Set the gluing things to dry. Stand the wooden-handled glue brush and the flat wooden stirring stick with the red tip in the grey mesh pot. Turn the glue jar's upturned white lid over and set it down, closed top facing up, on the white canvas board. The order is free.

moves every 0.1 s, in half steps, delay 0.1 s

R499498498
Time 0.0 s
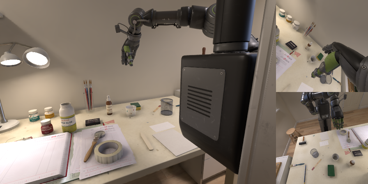C514 R486508437500600500461500592083t516498613i525600610m507602614r489602610l471598591e572472390

Rt506503501i500503499m500501500
Rt532522500i501508497m500508498r500503499
Rt551547488i502520488m499521491r498513494l497504498
Rt546568470i503526481m499527486r496521487l494508495
Rt514574458i503523481m498525484r494525481l490513489
Rt490555466m499515489l490513487
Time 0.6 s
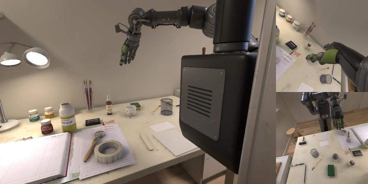C514 R486508437500600500461500592065t567537604i527616601m506621607r487612605l468601589e572472390

Ri501505495m499508493l494506494
Rt487511495i500502498r498505495
Rt493499505i501495504m500478513r499496503
Rt491491512i502486511m500433511r502455514l502479513
Rt485485514i502480513m501414479r505421494l509445508
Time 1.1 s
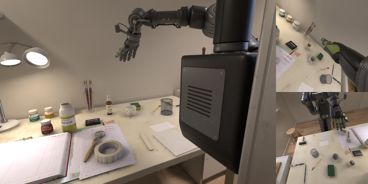C514 R486508437500600500461500592022t557591572i528627592m505632599r482628593l459611580e572472390

Rt479483512i502485509m501435456r506426461l513434481
Rt485487508i501491505m501473459r503460450l510454462
Rt491493502i500494503r501491468l506483467
Rt497496501m500499494l503499485
Rt498499500m500500495r500500496l501501495
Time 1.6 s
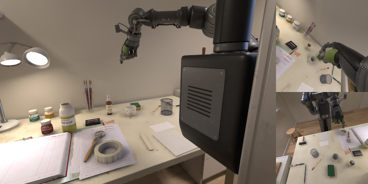C514 R486508437500600500461500592000t535572588i531607606m506546567r488544561l472542559e572472390

R503500501m500501496
R507498505501500497500t499500501r500500499
R519508515501500493500t500500499
R530524530503500487500t500500499
R543546541504502480500
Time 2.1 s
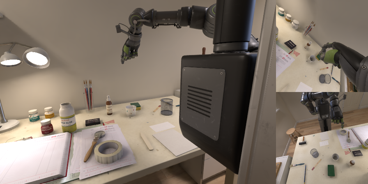C514 R488508438502600500461501592000t533571588i530604607m506547562r488544557l473543554e572472390

R549564549504502476500
R552576550504502471500
R550584551505500469500
R549584549506500471500
R549586549506502471500
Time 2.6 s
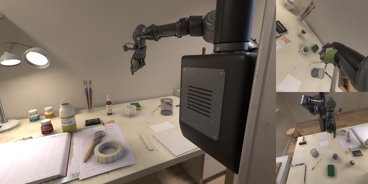C514 R501525451524597503463506593000t533571587i530604607m506547562r488544557l473543554e573477395

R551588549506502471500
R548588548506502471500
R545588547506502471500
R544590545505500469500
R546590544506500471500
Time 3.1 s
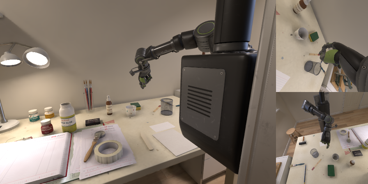C514 R515548464549587506467512594000t533571587i530604607m506547562r488544557l473543554e568485400

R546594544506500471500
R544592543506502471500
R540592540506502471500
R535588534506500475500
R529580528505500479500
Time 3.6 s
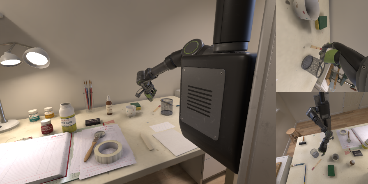C514 R527573476571570508472517595000t533571587i530604607m506547562r488544557l473543554e559502405

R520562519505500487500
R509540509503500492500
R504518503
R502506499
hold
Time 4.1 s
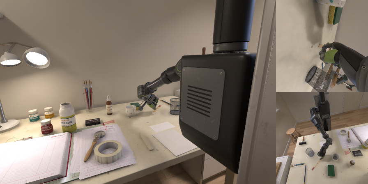C514 R532587481578561509475518595000t533571587i530604607m506547562r488544557l473543554e554516405

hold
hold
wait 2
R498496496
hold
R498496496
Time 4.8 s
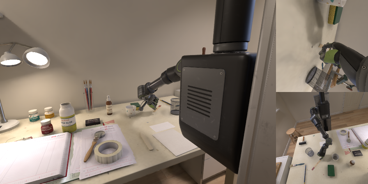C514 R532587481578562510474518595000t533571587i530604607m506547562r488544557l473543554e554516405

hold
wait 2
R498502501
R495506503
R496510502
R497510499
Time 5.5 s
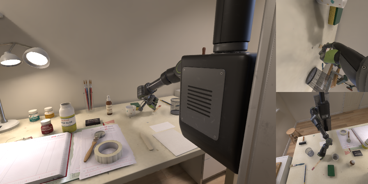C514 R531588482578562509475518595000t533571587i530604607m506547562r488544557l473543554e553517405

R499510498
R499510498
R499510498
R499498498
hold
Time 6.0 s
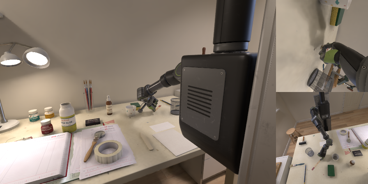C514 R531590482578562510474517595000t533571587i528604607m506547562r488544557l473543554e552520404

R502496499i502500500
hold
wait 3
R499500494
R497500490
R494500483
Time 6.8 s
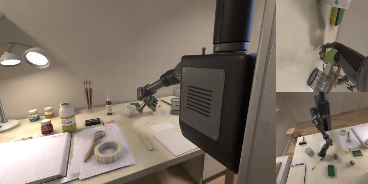C514 R531590481578562510474517595000t533571587i530604607m506547562r488544557l473543554e552519404

R492500475
R487500464
R483500457
R479500448
R479498444
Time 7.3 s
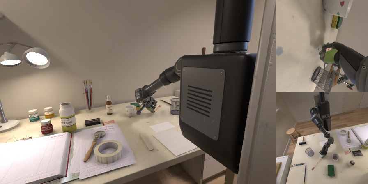C514 R528590474578562510474517595000t533571587i530605607m506547562r488544557l473543554e552515404

R479498439
R479500439
R478502442
R477502440
R477500440
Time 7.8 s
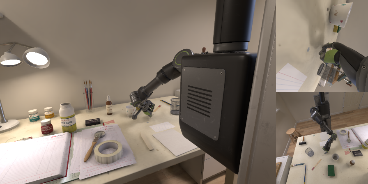C514 R522590459578562510474517595000t533571587i530605607m506547562r488544557l473543554e550509402

R477500440
R478500442i502499501
R478500442
R478500442i502498501
R479502444i502500500
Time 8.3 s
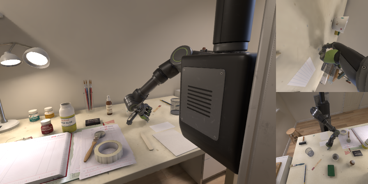C514 R517590444578562510474517595000t533571587i530605607m506547562r488544557l473543554e547506399

R481500452i502499500
R484500459i503500500
R488500470i503499500
R492502479
R497502490
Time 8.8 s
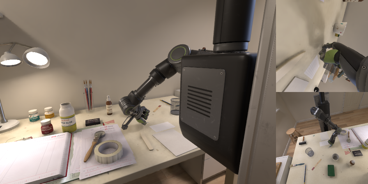C514 R512590434578562510474517595000t533571587i530606607m506547562r488544557l473543554e543505396

Ri502498500
hold
Ri502496501
R500498500500500500500i502496501
R501494502i502496501
R505488506499498503500i502496501
R512478521498496510500i500499500
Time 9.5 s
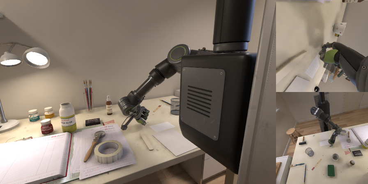C514 R512590433578562510475516595000t533571587i532603607m506547562r488544557l473543554e543505396

R520470541502496517500i498502500
R530470561504496527500
R538476577505494533500
R543484588505492538500
R545494591506492539500
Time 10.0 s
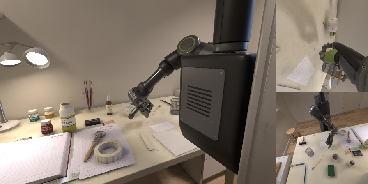C514 R518584445565574514468509594000t533571587i530604607m506547562r488544557l473543554e555496401

R547500591508492539500
R546506589507492537500
R544514590508492539500
R542520586508492539500
R538528577508492534500
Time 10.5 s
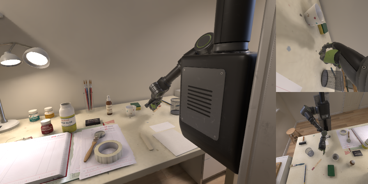C514 R528585469535591523461492592000t533571587i530604607m506547562r488544557l473543554e576494406

R531536563506494526500
R520534541503496516500
R511526522503498510500
R504514507
hold
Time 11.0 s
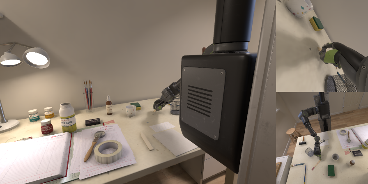C514 R535594483515595527460481590000t533571587i530604607m506547562r488544557l473543554e584503410

hold
hold
R500500500
R501504502
R500508500
R499510498
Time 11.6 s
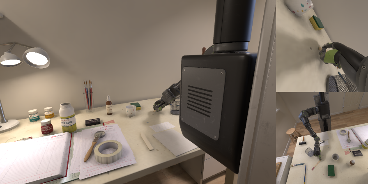C514 R535595484515595527460480589000t533571587i530604607m506547562r488544557l473543554e584505410

R499510498
R499508498
R499510498
R499498498
hold
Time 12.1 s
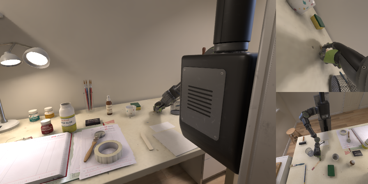C514 R535597484514595528460480589000t533571587i530605607m506547562r488544557l473543554e584507410

hold
hold
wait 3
R500500496
R499500494
R497500490i501498501
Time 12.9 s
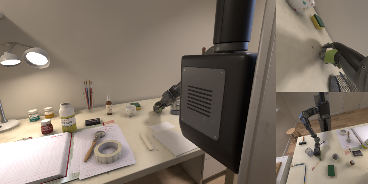C514 R535597484514595528460480589000t533571587i530605607m506547562r488544557l473543554e584506410

R494500487
R493500481
R489500474
R489500472
R489500472
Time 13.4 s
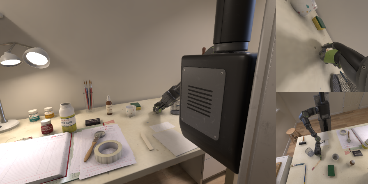C514 R534597481514595528460480589000t533571587i530605607m506547562r488544557l473543554e584505410

R491500478
R494500483i500498500
hold
hold
Ri500498501
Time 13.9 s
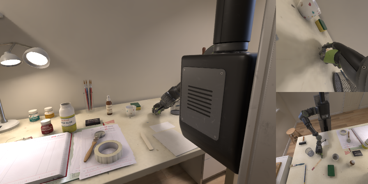C514 R532597476514595528460480589000t533571587i531604607m506547562r488544557l473543554e584504410

Ri500497501
R499496498
R499492498i500498501
R499486498
R497478504499496498500i500501500
R494472510496490496500i500502499
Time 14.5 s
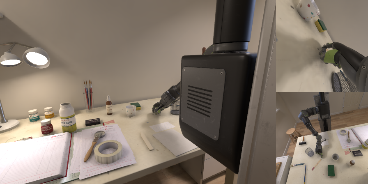C514 R532596476515595528460480589000t533571587i531602608m506547562r488544557l473543554e585504410

R492476520494480492500
R490484529491472491500
R488490535490466489500
R487496533488466490500e419484489
R489498528491472491500e373488473
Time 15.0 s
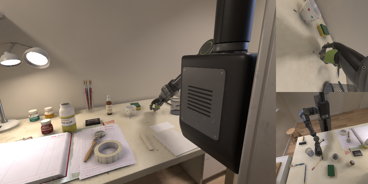C514 R531592483516596523440491579000t533571587i531604607m506547562r488544557l473543554e580499408

R486486527497478495500e370502466
R487482524498482496500e409520474
R490486521496482496500e453530490
R494494523493478495500e479544503
R493496530492472493500
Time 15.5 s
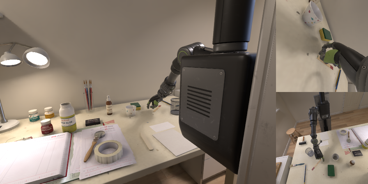C514 R528590490516596522425498566000t533571587i531604607m506547562r488544557l473543554e555501403

R492496524492474493500
R495496516495484494500
R496496506498492496500
hold
hold
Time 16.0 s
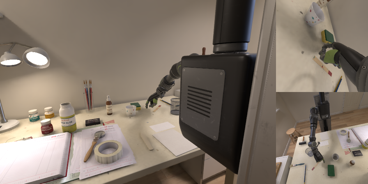C514 R526589495518596519415505553000t533571587i531604607m506547562r488544557l473543554e555513405

hold
Rt500499501i499500500
Rt499488512i496500501m500500501
Rt494470523i492498502m500501504r500501502
Rt490443525i492497502m500502506r500501504l501500502
Rt487444516i492496501m501501505l501501503
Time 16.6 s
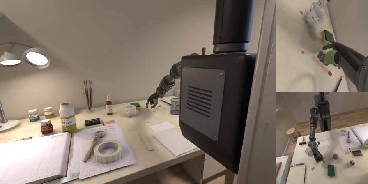C514 R526589495518596520415505553005t531554603i525604608m506547564r488544558l473543554e556513405

Rt487457506i494497501m501502504r500501504l501501503
Rt491475499m500502503r500502503l500501502
Rt495486498
Ri499500500
Rt499502499i499496501
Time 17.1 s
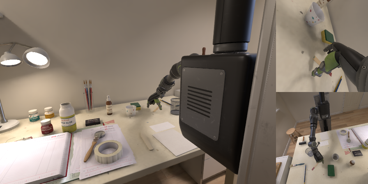C514 R526589495518596520415505553059t517500614i518600609m506550570r488546563l474544557e556513405

Rt500509498i499492501
Rt500512493i499490497
Rt502512488i501490492
Rt502512486i502489488
Rt501511490i502490491
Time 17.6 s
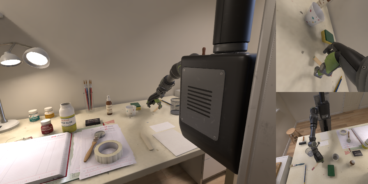C514 R526589495518596520415505553038t517514605i517586605m506550570r488546563l474544558e556513405

Rt501510495i502491495
Rt500503499i500498499
Rt500501499i500498499
Rt500500499i500497499
Rt501507498i501492498m500500498r500500498l500500499
Rt500502500i500499500m500500501r500500501l500500501
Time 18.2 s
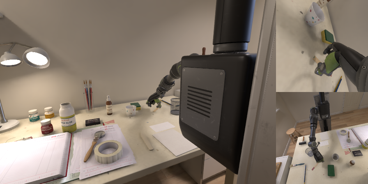C514 R526590495518596520415505553024t518523598i520577597m506550570r488546563l474544558e556513405

Rt500504499i500497500m501500500r500500499l501500500
Rt500499501i500503501m500500501r500500501l500500501
R499500498t500499500
R501506497
R502514499
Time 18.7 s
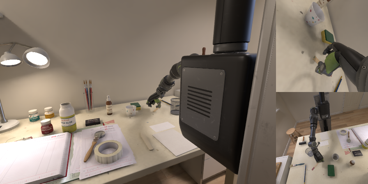C514 R526590495518596520415505553020t519526597i520575598m506550570r488546563l474544558e556513405

R501516497
R499516498
R499514498
R499510498
hold
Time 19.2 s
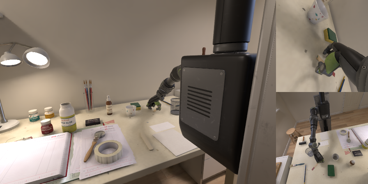C514 R526594495518596520415505553021t519525597i520575598m506550570r488546564l474544558e556517406

hold
hold
R499500498
R499504498
R499508498
R499508498501500502500
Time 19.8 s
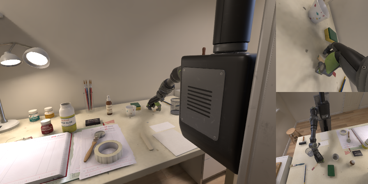C514 R526596495518596520415505553021t519525597i520575598m506550570r488546564l474544558e557518406

R499508498
R501510497
R500512496
R499498498
R501496497
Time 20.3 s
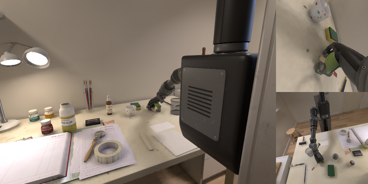C514 R526597495517596521415503553021t519525597i520575597m506550570r488546564l474544558e557519407

Ri500501501
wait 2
Ri499500500
R498500496
R498502496
R498504496t500504500i500496500
Rt500505500i501495500
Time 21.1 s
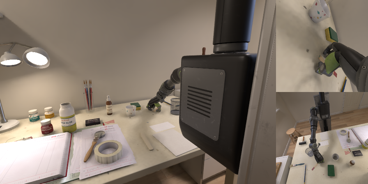C514 R526597495517597520415504553021t519525597i520575597m506550570r488546564l474544558e557519406

hold
Ri501495500
R503502496i501496500
Rt500501500i501496500
Rt500502500i500496500
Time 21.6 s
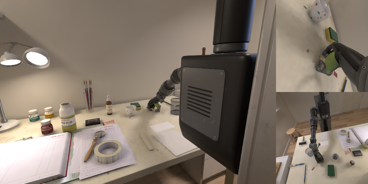C514 R526597495517597520415504553013t519531597i521569597m506550570r488546564l474544558e557519406

Rt500503500i500496500
Rt500504500i500496500
R502502499i501496500
R502504499t500503500i501496499
Ri501495499
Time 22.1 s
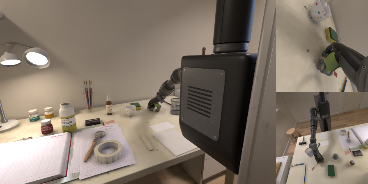C514 R526597495517597520415504553006t519535597i522564597m506550570r488546564l474544558e557519406

R501506497t500498500i500499500
Rt500501499i500498499m500500499r500500499l500500499
R501506497t500502499i500497499m500500497r500500498l501500498
Rt500503499i500497499
Rt501503499m500500497r500500498l501500498
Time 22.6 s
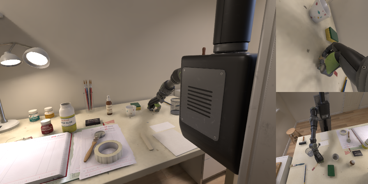C514 R526597495517597520415504553006t518534596i521563596m506550569r488546562l474544557e557520407

Rm500500497r500500498l500500498
hold
R499498498m500500498r500500498l500500498
Rm500500498r500500498l500500498
R501494497
R502482495m500500498r500500498
R502464490m500500499r500501498l500501499
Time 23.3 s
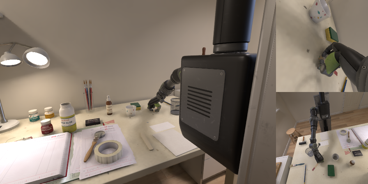C514 R526597495517597520415504553005t518535597i522562596m506550564r488546559l475544553e557519406

R501444484t500501500m500500501r500501499l500501500
R502432477t499498502i500500501m500500504r500500503l500500502
R506430475t499503502i500496500m500500508r500499506l500499505
R505456482r500499506
R503484492t500505500m500500504
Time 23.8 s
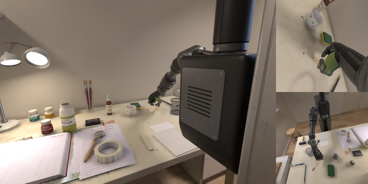C514 R527584491517596520415504553002t518536597i522559596m506550567r488547560l475544555e555503403

Rt500505500
Rt500505499
R499500498t500497500i499507501
R499502498t500490501i498512502
R498508501t500485501i498515502
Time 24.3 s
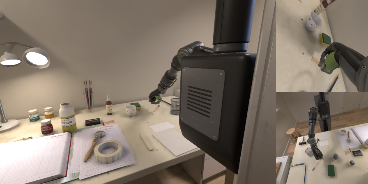C514 R528582490517597520415504553000t518542597i522558596m506550571r488546564l474543557e555501403

R498516505500498500500t500486501i498513501
R497524508
R498524510500498500500
R498524510t500498499i500502500
R498524510502498499500
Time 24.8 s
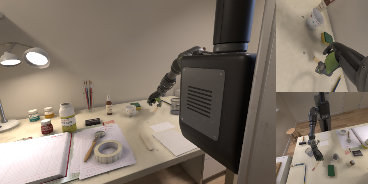C514 R527587492517597520415504552020t518526598i520575598m506550571r488546564l474543557e556506405

R495526509
R495524509500498500500
R496520506500498500500
R500514504
R498506501
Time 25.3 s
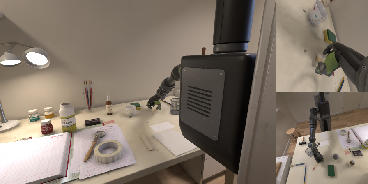C514 R527593495517597520414505551021t518525597i520576598m506550571r488546564l474543557e558516407

R499502498
R499498498500498500500
R499498498
hold
hold
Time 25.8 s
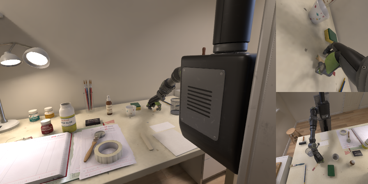C514 R527595495517597520413504550021t518525597i520576598m506550571r488546564l474543557e558518407

hold
R498502496
R499508498
R499510498
R501510497
R499508498
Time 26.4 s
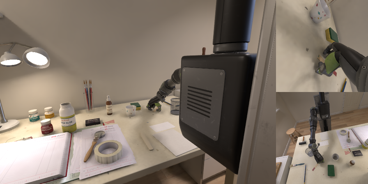C514 R526597495517597520413505550021t518525597i520576598m506550571r488546564l474543557e559520407

R501512497
R499498498
hold
hold
hold
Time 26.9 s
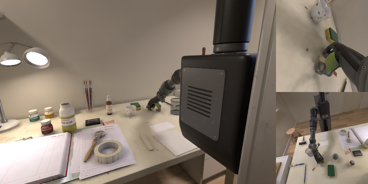C514 R526597495516597520413504550021t518525597i520575597m506550571r488546564l474543557e559521407

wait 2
R501500497
hold
R500502496t500501500i500499500
Rt500505500i500495500
hold
R501502497
Ri500495500
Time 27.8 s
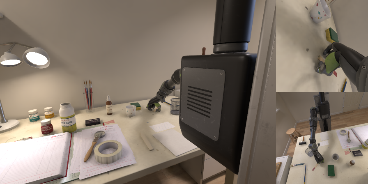C514 R526597495516597520413504550017t518528597i520573597m506550571r488546564l474543557e559521407

Rt500501500
Rt500502500i501495500
Rt500503500i501495500
Rt500503500
Rt500503500i500495500
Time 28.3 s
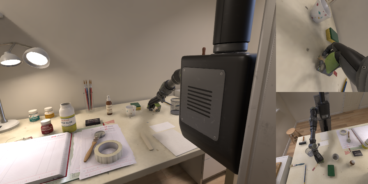C514 R526597495516597520413504550010t518532598i521566597m506550571r488546564l474543557e559521407

Rt500503500i500495499
R501502497t500503500i501495499
R499504498t500501500i500498499
Rt500500499m500500499r500500499
Rt501503498i501497498m500499497r500500497l500500498
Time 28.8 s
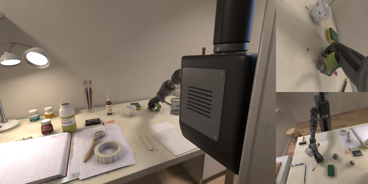C514 R526597495517597520413504550005t518534597i522562597m506550571r488546564l474543557e559521407

hold
R501504497i501496499m500500497
Rm500500497r500500498l500500498
hold
hold
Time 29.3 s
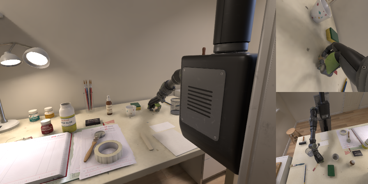C514 R526597495516597520413504550005t518534597i522562596m506549567r488546561l474544555e559521407

Rm500500497r500500498l500500498
R500506496
R497504490
R495504485m500501499r500501498l500501499
R490504476
R486504467500500500500
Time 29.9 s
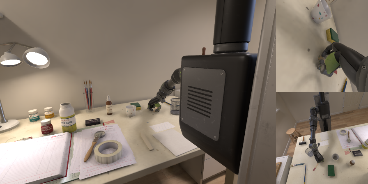C514 R526597494517596520414504550005t518534597i522561596m506550563r488546558l474544553e558519407

R483504457
R480504450
R477504444
R476504443
R477504440
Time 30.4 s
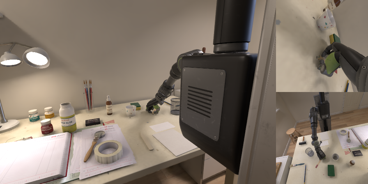C514 R522597484516596521414504550005t518534597i522561596m506550563r488547557l474545552e555507404

R477504440
R478504442
R476504443
R476504443
R477506440
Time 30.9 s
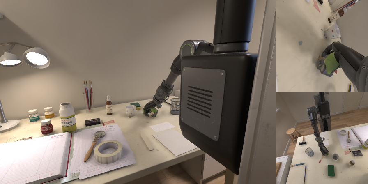C514 R517597470516596521414504550005t518534597i522561596m506550563r488547557l474545552e558497403

R478506442
R478504442
R476504443
R477504444t503504498l500501500
R480504450
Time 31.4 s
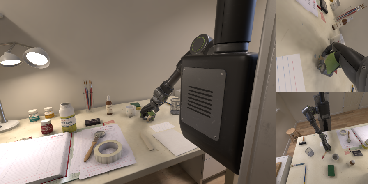C514 R511597456516596521414504550005t518534597i522561596m506550563r488547557l474545552e570495405

R482504455
R487504464
R489504474
R494504483
hold
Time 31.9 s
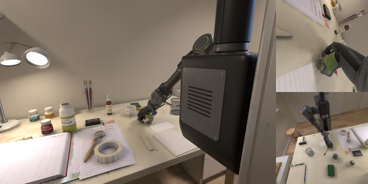C514 R508597447516596521413504550005t518534597i522561597m506550563r488547557l474545552e572495406

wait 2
R499500498t501502499i500498499
Rt500501500i500499500
Rt500499500i500501500
R499500498
R499496498t500499500
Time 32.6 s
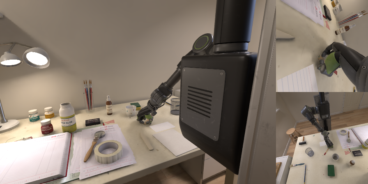C514 R507597446517597520413504550006t518534597i522562596m506550563r488547557l474545552e572494406

R499490498t500498501i500502501
R503484505496500502500t500494500i499508501m500500501r500500501l500500501
R509484513488498504500t501491499i498513501m500500504r500499504l500499503
R516488528481496507500t500492500m500500505r500500503l500500503
R519486547477496511500t500497500m500500505r500500503e377474440
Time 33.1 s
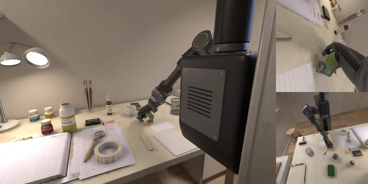C514 R509595448515598515413506549018t518526597i521571598m506550565r488547559l474545554e570492404

R516478559476496514500t500500501m500500504r500500504l500499503e392508457
R517484552473494513500m500500503e451538495
R524500548472494511500l500499502
R526508548474496511500l500500501
R524508544478496509500l500500501
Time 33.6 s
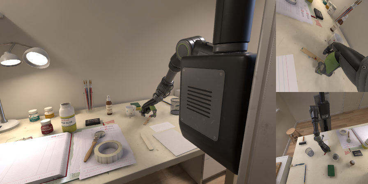C514 R514593461503600492410507543021t518525598i520575598m506550570r488547563l474544557e553495399

R519508538482496509500
R514506529486496507500
R512504519491498504500
R504500509
hold
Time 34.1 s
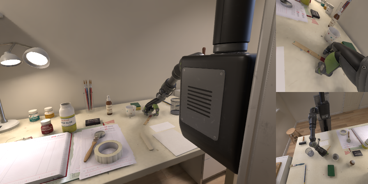C514 R518595469498598478408507540021t518525598i520575598m506550570r488547563l474544558e558511406

R499498498500500500500
hold
hold
hold
R495500498501494502500
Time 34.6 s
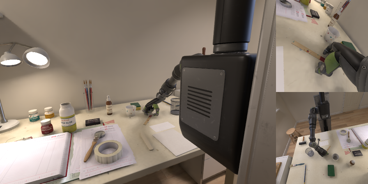C514 R518595469498598478409507540021t518525598i520575598m506550570r488547563l474544558e559512407

R491502500501490502500
R489506501501486502500
R491506500500490500500
R496508500
R499510498
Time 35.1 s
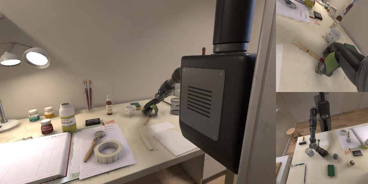C514 R516596470499598478406506532021t518525598i520575598m506550570r488547563l474544558e559518407

R501510497
R499510498
R499498498
Ri499501501
hold
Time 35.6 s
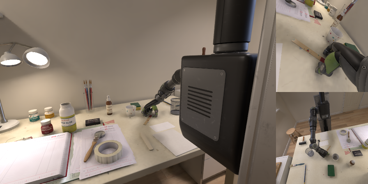C514 R516597470499598478406506532021t518525598i520575597m506550570r488547563l474544558e560520407

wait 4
R501500497
R501502497t500501500i500500501
Rt500505500i501496500
R501504497
Ri500495500
R501502497t500502500i500496500
Ri500496500
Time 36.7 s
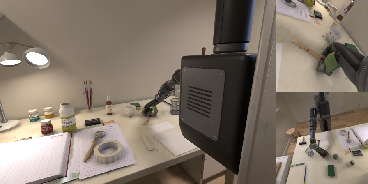C514 R516598470499598478406506532015t518529598i521572597m506550570r488547563l474544558e560520407

Rt500502500i501496500
Rt500503500i501496500
R501502497t500503500i501496500
R499504498t499503500i500496500
Rt499503500i500496499
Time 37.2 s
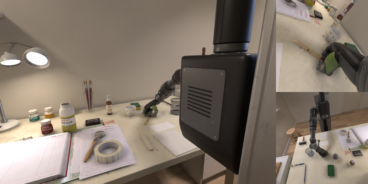C514 R516598470499598478406506532009t519533597i521566597m506550570r488547563l474544558e560520407

R499504498i500496499
Rt500499500i500499500
R499506498t500501499i500497499m500500499r500500499l500500499
Rt501502499m500500497r500500498l500500498
Rt500503499i500496499l501500498
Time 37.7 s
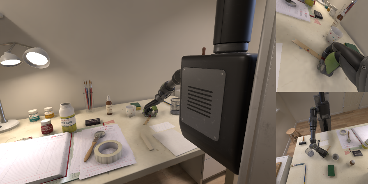C514 R516598470499598478406506532007t519534596i521563597m506550570r488547563l474544558e560521407

Rm500500497r500500498l501500498
Rt500503499i501496498m500500497r500500498l501500498
hold
R499500498m500500497r500500498l500500498
hold
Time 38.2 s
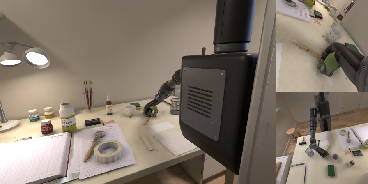C514 R516598470499598478406506532007t519534597i522563597m506550565r488547560l475544555e560521407

R501498497m500500498r500500498l500500498
R501490497
R503476496
R504454496i500498500r500501498l500501500
R508438494t501502499m500500501r499501499l499501500
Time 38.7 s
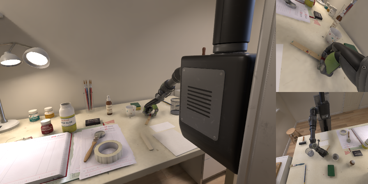C514 R516595470499598478406506532006t518534597i522563596m506550563r488547558l475544553e560518407

R511426490r499500500l499501501
R515420490t501503499i500498499m500500502r500500501
R515430490l500500501
R513448491i500497498r500500501
R506472495
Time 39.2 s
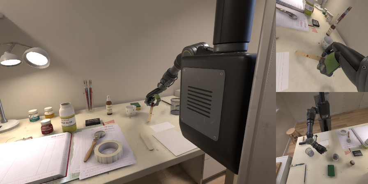C514 R520577468499598478406506532006t518534598i521563597m506550565r488547558l474545553e560501405

R501488497
R499496498i500498499
Rt501504498
hold
R501492497502498499500
R504480500504498500500
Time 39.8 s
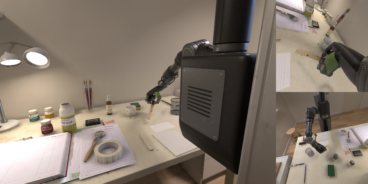C514 R520575468499598478406506532006t518533598i522562596m506550565r488547558l474545554e560498404

R513462503514496497500
R521444507523492493500e497450475
R530436512531488491500e497446470
R535436516535486489500
R540440518537486489500t501505497
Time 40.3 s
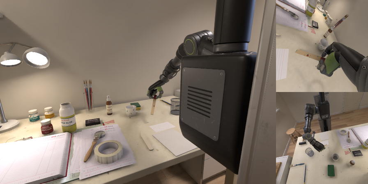C514 R525565470504600493404505528006t518533598i521562596m506550565r488547558l474545554e560489400

R543442519537486489500
R546444520538486490500t501504498i500498500
R546446522538486490500
R548448521538486490500
R549450523537486489500
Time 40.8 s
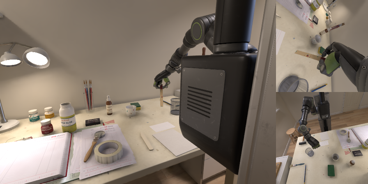C514 R537550477511595528402507517006t519534598i521563597m506550565r488547558l474545554e565477392

R549452523537486489500e529474481
R552454524537486489500e534476483
R553464525533486490500e542482490
R554476527531488491500e546490498
R544492521522492494500
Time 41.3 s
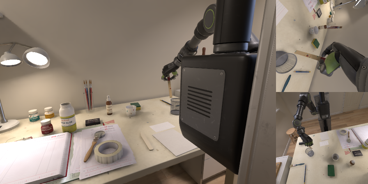C514 R550538484514580558401512508006t519534597i521563597m506550565r488547558l474545554e574470387

R529502514513496496500
R512506507505498497500
hold
R499498498
hold
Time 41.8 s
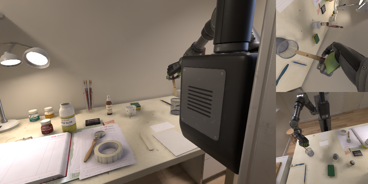C514 R557538488514573567401514505006t519534597i521563597m506550565r488547558l474545554e580470388

hold
R498504496
R496514497
R496532497
R497550499
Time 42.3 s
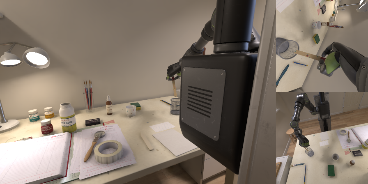C514 R557540488514573567401514505006t519534597i521563597m506550565r488547558l474545554e580470389

R499562498
R500568496
R500566496e525526523
R500564496e525530523
R500554496
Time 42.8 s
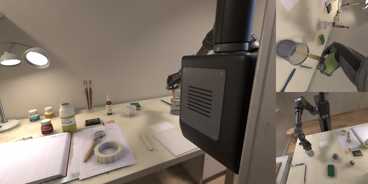C514 R557557488514573567401514505006t519534597i521563597m506550565r488547558l474545554e586476394

R500544496
R500528496e530520512
R500516496t500503498
R501506497t500501499i500499499
Rt500499500i500501500
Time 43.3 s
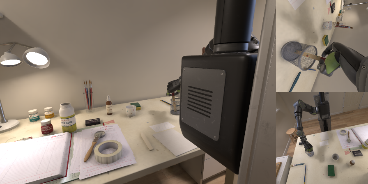C514 R557566488514573567401514505006t519534597i521563597m506550565r488547558l474545554e592482398

hold
Rt500498501i499502501
Rt500494500i499508501m500500502r500500502l500500501
Rt500493500i499509501m500499503
Rt500496500i499507500m500500504l500500502
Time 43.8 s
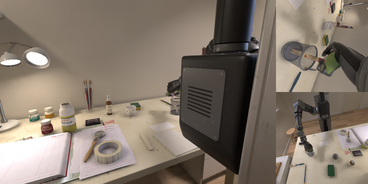C514 R557566488514573567401514505012t519530598i521568598m506550566r488547559l474545554e592482398

Rt500499500m500500503r500499503l500499503
Rm500500502r500499503l500499503
Rm500500502
Rm500500501
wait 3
Re525510501
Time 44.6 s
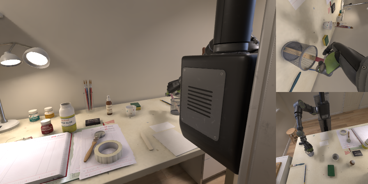C514 R557566488514573567401514505017t519528597i520573598m506550570r488546563l474544558e592482398

Re538516501
R499498498e540518500
Re531516500
hold
Re525514501
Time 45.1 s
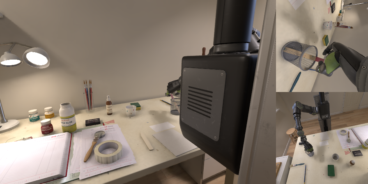C514 R557566488514573567401514505017t519528597i520573598m506550570r488546563l474544558e600485398

hold
Re527518500
hold
Re524520499
hold
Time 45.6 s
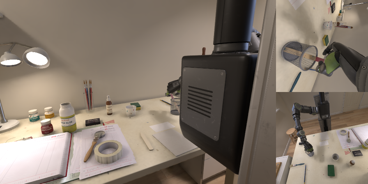C514 R557566488514573567401514505017t519528597i520573598m506550570r488546563l474544558e605488398

Re524520499
R499498498e527524500
Re527526500
Re524526499
Re524530499
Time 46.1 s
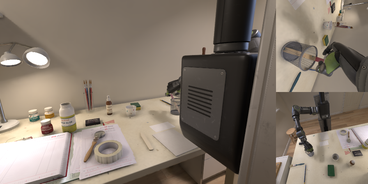C514 R557566488514573567401514505017t519528597i520573598m506550570r488546563l474544558e611493398

Re526536498
Re526540498
R498498496t500498500i500502500e523538497
R495498489t500495500i500504500e513518498
R488498479e504496496
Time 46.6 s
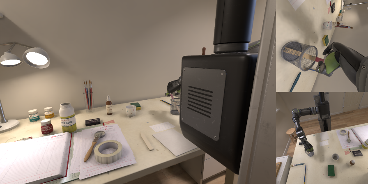C514 R557566487514573567401514505018t519527597i520574598m506550570r488546563l474544558e617502398

R470498461495500503500t500497500e496478496
R452502443490500503500e489470496
R432504431486500503500
R421506425482500504500
R415508422479502503500
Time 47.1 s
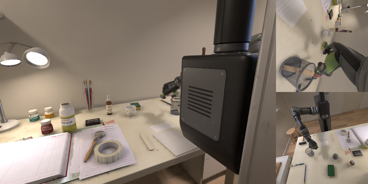C514 R546567475512578561401512504023t518524597i520577598m506550570r488546563l474544558e615497397

R413508423479502503500
R409508424480500505500
R408508427480500505500e443476510
R410510426480502505500e440482510
R407510425480502505500e436486509
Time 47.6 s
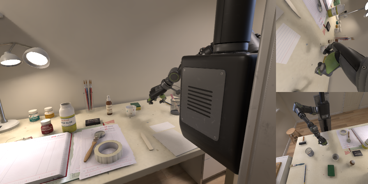C514 R523570456510588546401509503023t518524597i520577598m506550570r488546563l474544558e600487399

R406510426480500505500e435492508
R407510430480500505500e435498508
R410510431481502503500e436504507
R408510427479502503500e434508506
R407512430480500505500e436514505
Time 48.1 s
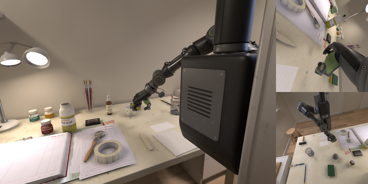C514 R499573437508595530400507503023t518524597i520577598m506550570r488546563l474544558e583485401

R407514430481500507500e436520505
R407514430480502505500
R407514430482502504500
R408516432482500504500
R408520432480500505500
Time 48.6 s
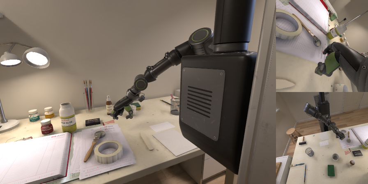C514 R475577418504599513400504504023t518524597i520577598m506550570r488546563l474544558e565490402

R409522433480502505500
R413526436483502506500
R421530439485500505500e443562488
R432534449487500504500e454566489
R455530468493502504500
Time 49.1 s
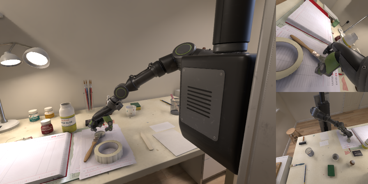C514 R452584401501600496400501504023t518524597i520577598m506550570r488546563l474544558e548503399

R476522483
R490510494501500502500
hold
hold
hold
hold
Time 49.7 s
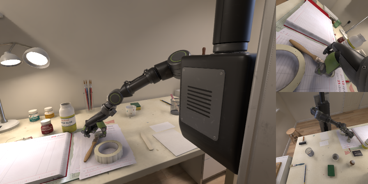C514 R447588398500600494400500504023t518524597i520577598m506550570r488546563l474544558e543510397

R502500499
R503500501
hold
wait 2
R501504497498502501500
R503512496
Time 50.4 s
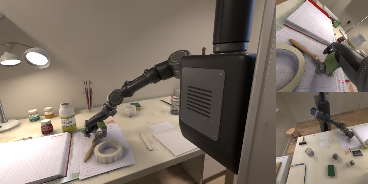C514 R448589398500600494400500504023t518524597i520577598m506550570r488546563l474544558e543510397

R504520496500504500500
R503522496500504500500
R501518497
R501514497
hold
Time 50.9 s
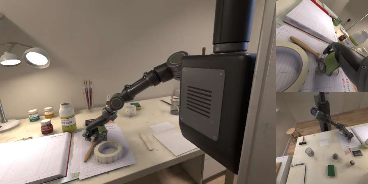C514 R448593398499600493400500507023t518524597i520577598m506550570r488546563l474544558e542511397

R502502499
hold
Rt500505500i500495499
hold
Ri500495500
Ri501495500
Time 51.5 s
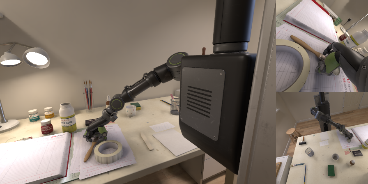C514 R448594398499600493400500507018t518527597i520573597m506550570r488546563l474544558e542512397

Rt500502500i501495500
Rt500502500i501495500
Rt500503500i501495499
Rt500503500i501495499
Rt500504500i501495499
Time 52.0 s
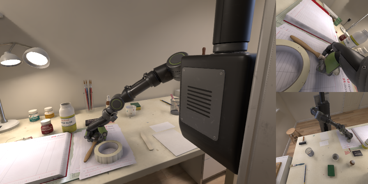C514 R448594398499600493400500507011t519531598i521566597m506550570r488546563l474544558e542512397

Rt500500499i500499499
Rt500503497i500497498m500500498r500500499l500500499
Rt501506496i500495497m500500497r500500498l501500498
hold
Rt501507497i501493497m500500497r500500498l501500498
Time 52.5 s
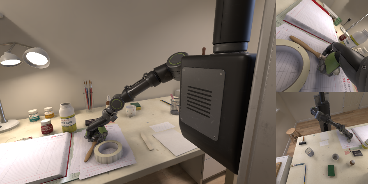C514 R448594398499600493400500507008t519533597i521564596m506550568r488546562l474544556e542512397

Rr500500498l500500498
Rm500500497r500500498l500500498
Rr500500498l500500498
hold
Ri501493498m500500498r500500498l500500498e496494496
Re489482487
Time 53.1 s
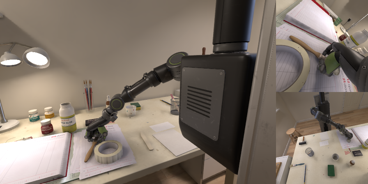C514 R448594398499600493400500507008t519533597i521564596m506550565r488546559l475544553e542512397

hold
R500494500m500500498r500501498l500501499e495482489
R503484501e501484497
R509464505
R520440513502500499500
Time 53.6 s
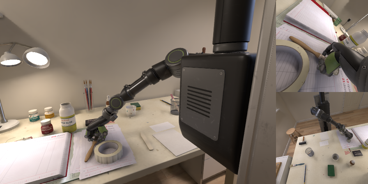C514 R448593398499600493400500507008t519533597i521564597m506550562r488547556l474545551e540508395

R533422522507498501500
R549414532515494499500
R562418539524490499500
R570422546530486498500
R576430550533486499500
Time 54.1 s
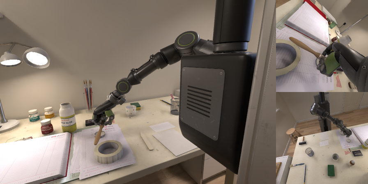C514 R458575405499600503400499503008t519533597i521564597m507550561r488547556l474545551e551491396

R582436553535486498500
R586442556537488498500
R584446557537494498500
R585450559538502495500
R585456559537506493500
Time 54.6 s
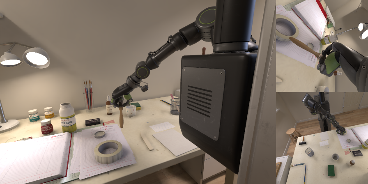C514 R479558420497594534400500493008t519533597i521564597m507550561r488547556l474545551e568473390

R585458559537510493500
R587460560537512493500
R580464554533514495500
R561472541527510496500
R543480532518508496500e474496452
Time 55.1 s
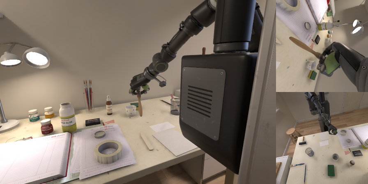C514 R501547435505579561400505502008t519533597i521564597m507550561r488547556l474545551e566460367

R533486526514506497500e502498486
R533486526514506497500e522496505
R535486525516506497500e533494513
R540484527518506496500e539494516
R544484530518506496500e542496517
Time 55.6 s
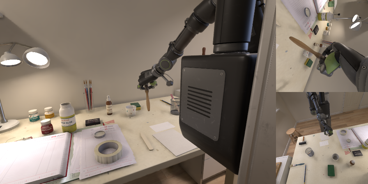C514 R511543443511569572401506509008t519533597i521564597m507550561r488547556l474545551e567459362

R547484532521508497500e542498517
R555482540522510496500e542500517
R571478550529510495500e542502517
R586474560535512494500e538504519
R589476563537514493500e533506522
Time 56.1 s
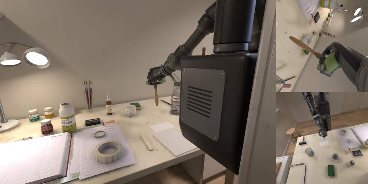C514 R525538454519553582402507518008t519533597i521564597m507550561r488547556l474545551e579459367

R590480565537514493500e528510529
R588484566538514495500e519514533
R585490563536512496500e511518539
R577502558531512496500e511522546
R562510545522508496500
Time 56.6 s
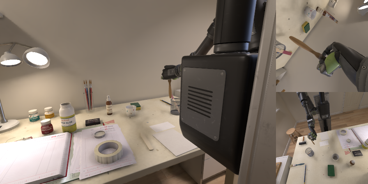C514 R549533471531524592405503531008t519533597i521564597m507550561r488547556l474545551e586462375

R541516529514506497500
R520512513
hold
hold
hold
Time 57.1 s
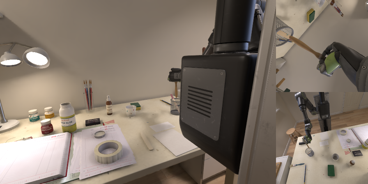C514 R559535478535512593406501535008t519533597i521564597m507550561r488547556l474545551e588466383

hold
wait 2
R496496497
R495496498
hold
hold
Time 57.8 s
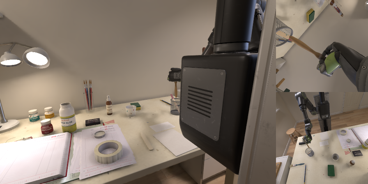C514 R559535478535512593406501535008t519533597i521564597m507550561r488547556l474545551e588466382

hold
R500508500
R499520503
R500538504
R500554504
R499566503t500505497i501493496r500501499l500501500
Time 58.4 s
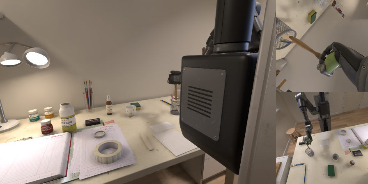C514 R559541479535513593406501535008t519533597i521564597m507550561r488547556l474545551e587468386

R498568501e493544548
R497566499e495544545
R498564496e493544539
R499554498e491540531
R499540498e494530523
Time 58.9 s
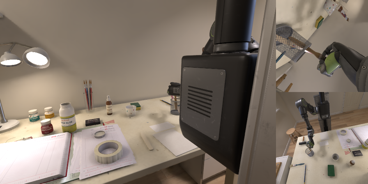C514 R559558479535512593406501535007t518533597i521564597m507550561r488548555l474546551e585479397

R499526498e496520515
R498514496t501504498i501495498
Rt500501499i500498499
R499500498t500499500i500501500
Rt500498500
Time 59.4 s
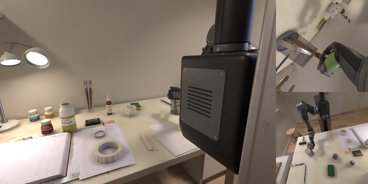C514 R559564480535512593406501535008t518533597i521565597m507550561r488548555l474546551e583484401

Rt500497501i500501500
Rt500497500i500502500
Rt500494499i499507500m500500501r500500501l500500501
Rt500492500i498511500m500500505r500500503l500500502
Rt501494501i499509501r500499505l500499504
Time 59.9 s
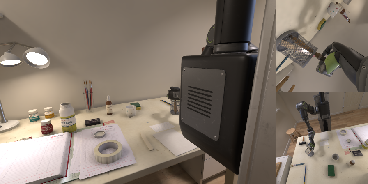C514 R559564480535512593406501535016t518527597i521570597m506550562r488548556l474546551e583484401

Rt500498500m500500505r500497504l501498504
Rm500500505r500499504l500499504
Rr500499503l500499503
Rt501500500r500501503
Rr500500502
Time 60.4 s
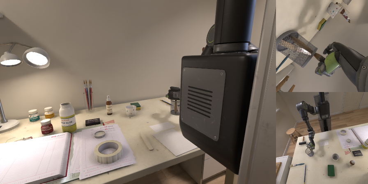C514 R559564480535512593406501535023t518524597i520577598m506550570r488546562l474544557e583484401

Rl500500501
R497498495t500497500i499502500m500500501
R495498485500498500500t499492504i498508503
R488496470497496499500t498487510i497512509
R475496445495492498500t498486514i498514512
R463496425493488499500t499489511i499508509
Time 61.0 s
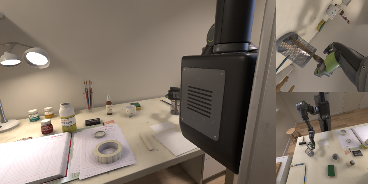C514 R558564477534513593406502534034t518517602i518585602m506550571r488546564l474544558e583483400

R451498410488482499500e499470476
R445496407487480500500t500497502i500501500e498470474
R435496405486478498500t500499501i500501500e494470474
R428498408486480498500t500499501e488474475
R420498415486478498500t500499500e482480478
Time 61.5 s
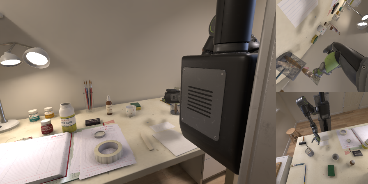C514 R545563455520522595402505519050t516505613i517594611m506550571r488546564l474544558e582475394

R415498419486478498500t500499500e480482481
R409496424486478498500e477486485
R406500432484478499500e475490486
R401500440484478499500e471494487
R398500443485478501500
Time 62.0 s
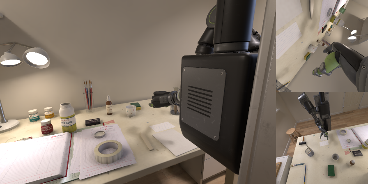C514 R523563435502535594400508499052t516504613i517595611m506550571r488546564l474544558e576471389

R396500447487478500500
R394502452486478498500
R394506456484478499500
R394508461485476501500e464520509
R391512465485476501500e461528512
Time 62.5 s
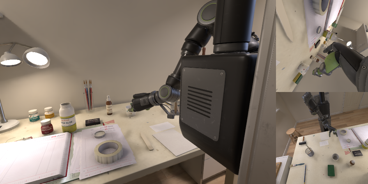C514 R495565422485547587402508480052t516504613i517595611m506550571r488546564l474544558e565472387

R390514467486476498500e457532512
R392520471486478498500e454540516
R393528473485478501500
R400542478485478501500
R411554482487478500500
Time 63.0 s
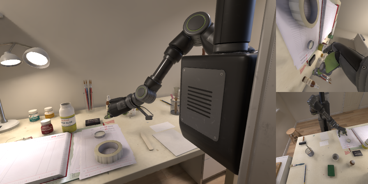C514 R467570413470558575409505460052t516504613i517595611m506550571r488546564l474544558e553481390

R431564487488482499500
R454566492491486500500
R476554496494490501500
R490538498
R499518503
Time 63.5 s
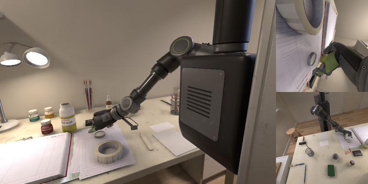C514 R450585409460566564415501447052t516504613i517595611m506550571r488546564l474544558e545499395

hold
hold
hold
hold
hold
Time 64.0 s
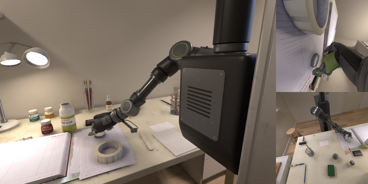C514 R450587409460565564416500446052t516504613i517595611m506550571r488546564l474544558e545502396

hold
R502498499
hold
hold
R500500500
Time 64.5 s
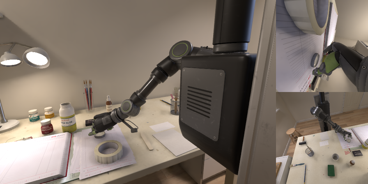C514 R450587409460565564416500446052t516504613i517595611m506550571r488546564l474544558e545502396

hold
hold
hold
Rt500499500i500501500
Rt500497500i500503499
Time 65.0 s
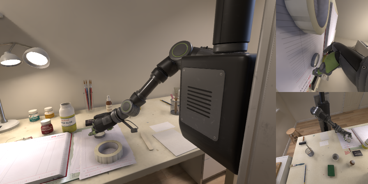C514 R450588410460565564416500446052t516504613i517595611m506550571r488546564l474544558e545502396

Rt500495500i500505498
Rt500495500
hold
Rt500498500
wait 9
Rt500502500i500497501
R502502499t500505500i500495501
R501506497500498500500t500505500i500495501
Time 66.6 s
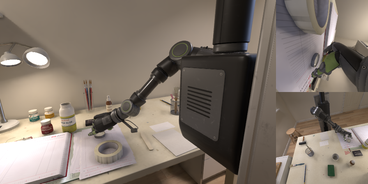C514 R450588410460565564416500446057t516499613i517595610m506550571r488546564l474544558e545502396

R502510499t500505500
R500510500t500505500i500501500
R500510500t500505500
R499508498i500501500
R501508497t500503500i500499500
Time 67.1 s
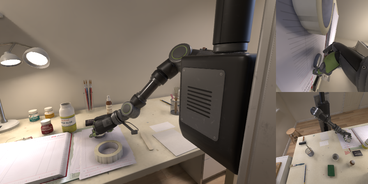C514 R450590410459566563416500446048t516507613i517593611m506550571r488546564l474544558e545504397

R501508497t500501500
Rt500502500i500498500
R500502500t500505500i500496501m500500498r500500498l500500498
Rt499500500i500504499m500501500r500501500l500500499
Rt500504500i500501500r500500501l500500501
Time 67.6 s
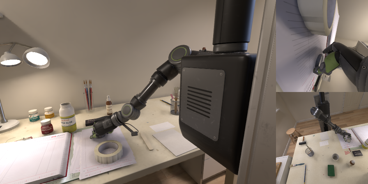C514 R450592410459566563416500446043t516510613i517590612m506550570r488546563l474544557e544505397

Rt500509500i500495501m500500501r500500501l500500501
Ri500489502
Rt500509500i500488501
Rt500497500i500498500
Rt500501499i500498500m500500498r500500499l500500499
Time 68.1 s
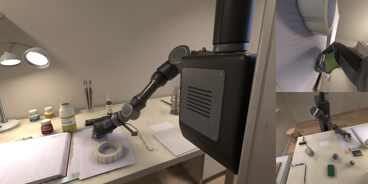C514 R450592410459566563416500446033t516517614i517583613m507550571r488546564l474544558e544506397

Rt501503499m500499497r500500497l500500498
Ri500497501
Rt500503500i500496501m500500497l501500498
Rt500503500m500500497r500500498l501500498
Rt500505500i500494500r500500498
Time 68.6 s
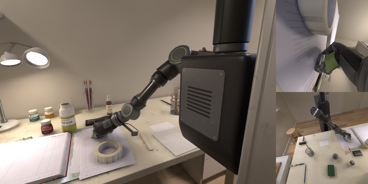C514 R450592410459566563416500446033t516517613i517583613m507549567r488546561l474544556e544506397

Rm500500498r500500498l500500498
R501498497t500506499r500500498
R505492497497500499500r500501498
R510484497495502498500l500501499
R524474495488502495500
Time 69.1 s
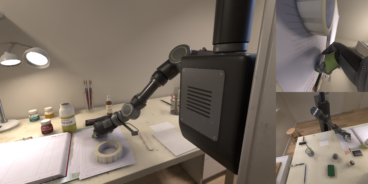C514 R451591409459566563416500446032t516517613i517582613m507550565r488547558l475544553e545505398

R539468492479502490500
R552466492471504487500
R560470490464506486500
R564476489462506485500
R564480491463506483500
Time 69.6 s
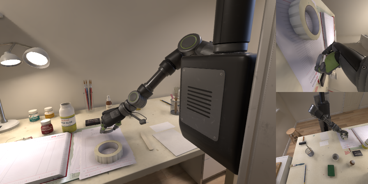C514 R463584407468582547414496449032t516517613i517582613m507550565r488547557l474545553e554495400

R566484490463506483500
R566486490461506484500
R568488489461506484500
R567488491461506484500
R567490491462504481500e538488501
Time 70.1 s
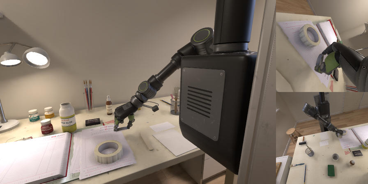C514 R480580404482597518411492456032t516517613i517582613m507550565r488547557l474545553e568490402

R567492491463504483500e533488499
R566492490463506483500e534492501
R566494490461506484500e533500504
R567496491461506484500
R567498491463506483500
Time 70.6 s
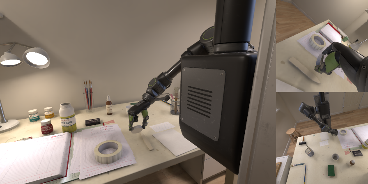C514 R498579401497599484407491464032t516517613i517582613m507550565r488547557l474545553e578488403

R567498491463504483500
R566498490463504483500
R566500490463506483500
R566502490463506483500
R566504490463504483500
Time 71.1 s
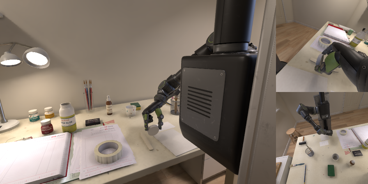C514 R516578398508588452404493471032t516517613i517582613m507550565r488547557l474545553e585490404

R568508489463504483500
R566510490463504483500
R565514488463504485500
R557518490469504486500
R548524490477504489500
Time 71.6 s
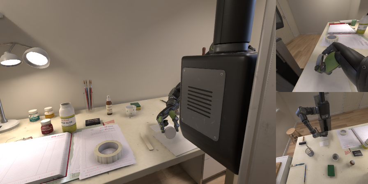C514 R533580395516565426403498477032t516517613i517582613m507550565r488547557l474545553e590496406

R532522493486502494500
R520518495494500496500
R507510496
hold
R499498498
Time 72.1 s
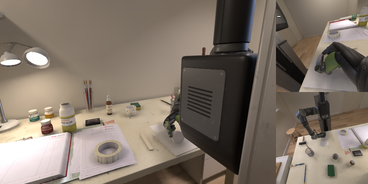C514 R540585393518557420402500478032t516517613i517582613m507550565r488547557l474545553e592501408

hold
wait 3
R496500497
hold
hold
hold
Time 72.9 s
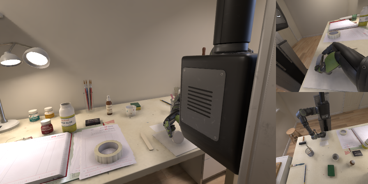C514 R540585393518558420402500478032t516517613i517582613m507550565r488547557l474545553e592501408

hold
R499504498
R499508498
R499510498
R499510498
R498510496
R499498498
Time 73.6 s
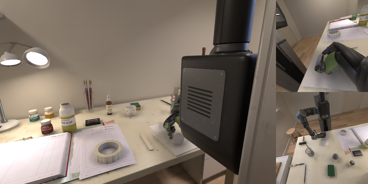C514 R540586393518558420402500478032t516517613i517582613m507550565r488547557l474545553e591502408

hold
hold
hold
hold
hold
R496500502
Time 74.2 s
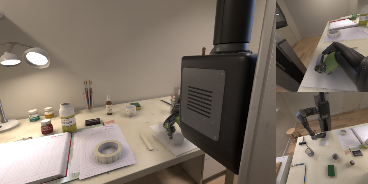C514 R540586393518558420402500478032t516517613i517582613m507550565r488547557l474545553e591502408

R496502504
R495502509
R496504511
R495504513503500501500
R495506513508500503500
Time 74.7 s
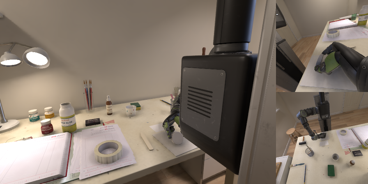C514 R539587395518558420402500478032t516517613i517582613m507550565r488547557l474545553e590503409

R496506511513500503500
R496506511518500505500
R497508508522500505500
R497508508522500505500
R496510506522500505500
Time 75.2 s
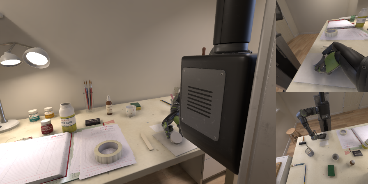C514 R538589399516568428402500478031t516518613i517581613m507550565r488547557l474545553e591501408

R496510504525502506500
R497508504521502505500t500504500
R498504501515500504500t500503500i500497500
Rt500501500i500499500
Rt500499500i500501500
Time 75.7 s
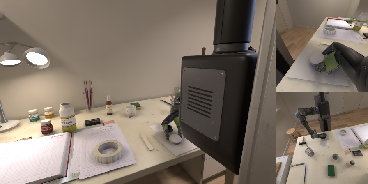C514 R538592401513580441402500479029t516519613i517580613m507550565r488547557l474545553e594498407

Rt500498500i500502500
Rt500497500i500503500
Rt500497500i500503500
Rt500492500i500506499m500500502r500499502l500500501
Rm500500504r500499503l500500502
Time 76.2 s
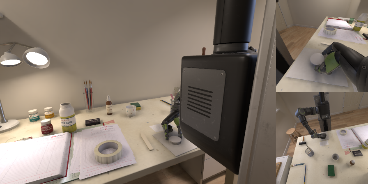C514 R538592401513580442402500478034t516516613i517584613m507550565r488547557l474545553e594498406

Ri500504499m500500502r500499503l500500503
Ri500504499m500500502r500499503
Rm500500502l500500502
Ri499505499r500500503l500499502
Rm500500502l500499502
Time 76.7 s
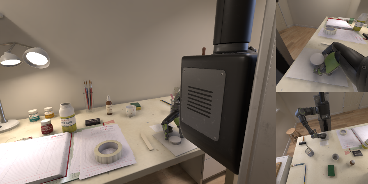C514 R538592401513580442402500478041t516510613i517586613m507549569r488545562l474545556e594498406

hold
Rm500501501
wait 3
R499490498t500498500i500504499
R500480500502500499500
R498462501504500500500
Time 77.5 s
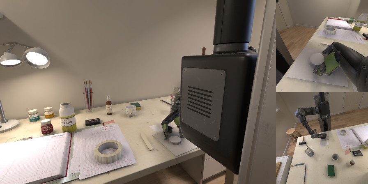C514 R538591401513580442402500478044t516509613i516589612m507550570r488546564l474544558e595498406

R498444501507500501500
R498422505515500504500
R496406511522500505500
R495400513524500504500
R495404512522498505500
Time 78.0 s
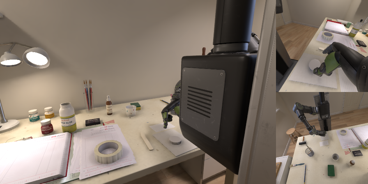C514 R538576403511586451402500479046t515508613i517590612m507550570r488546564l474544558e600486399

R497428508518498505500
R498452505513500503500
R497476504
hold
R497500499
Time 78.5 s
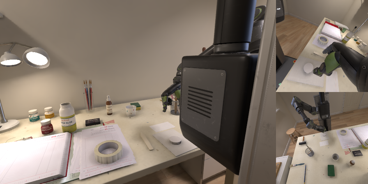C514 R537559405508593464402500479046t515508613i517590612m507550570r488546564l474544558e606476388

hold
hold
hold
hold
hold
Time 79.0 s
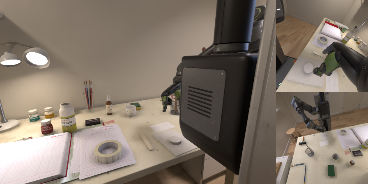C514 R537559405508593464402500479046t515508613i517590612m507550570r488546564l474544558e605476388

hold
hold
hold
hold
hold
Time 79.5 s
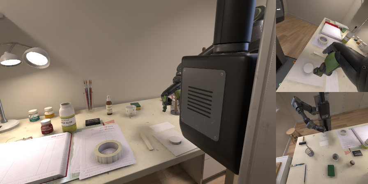C514 R537559405508593464402500479046t515508613i517590612m507550570r488546564l474544558e605476388

done
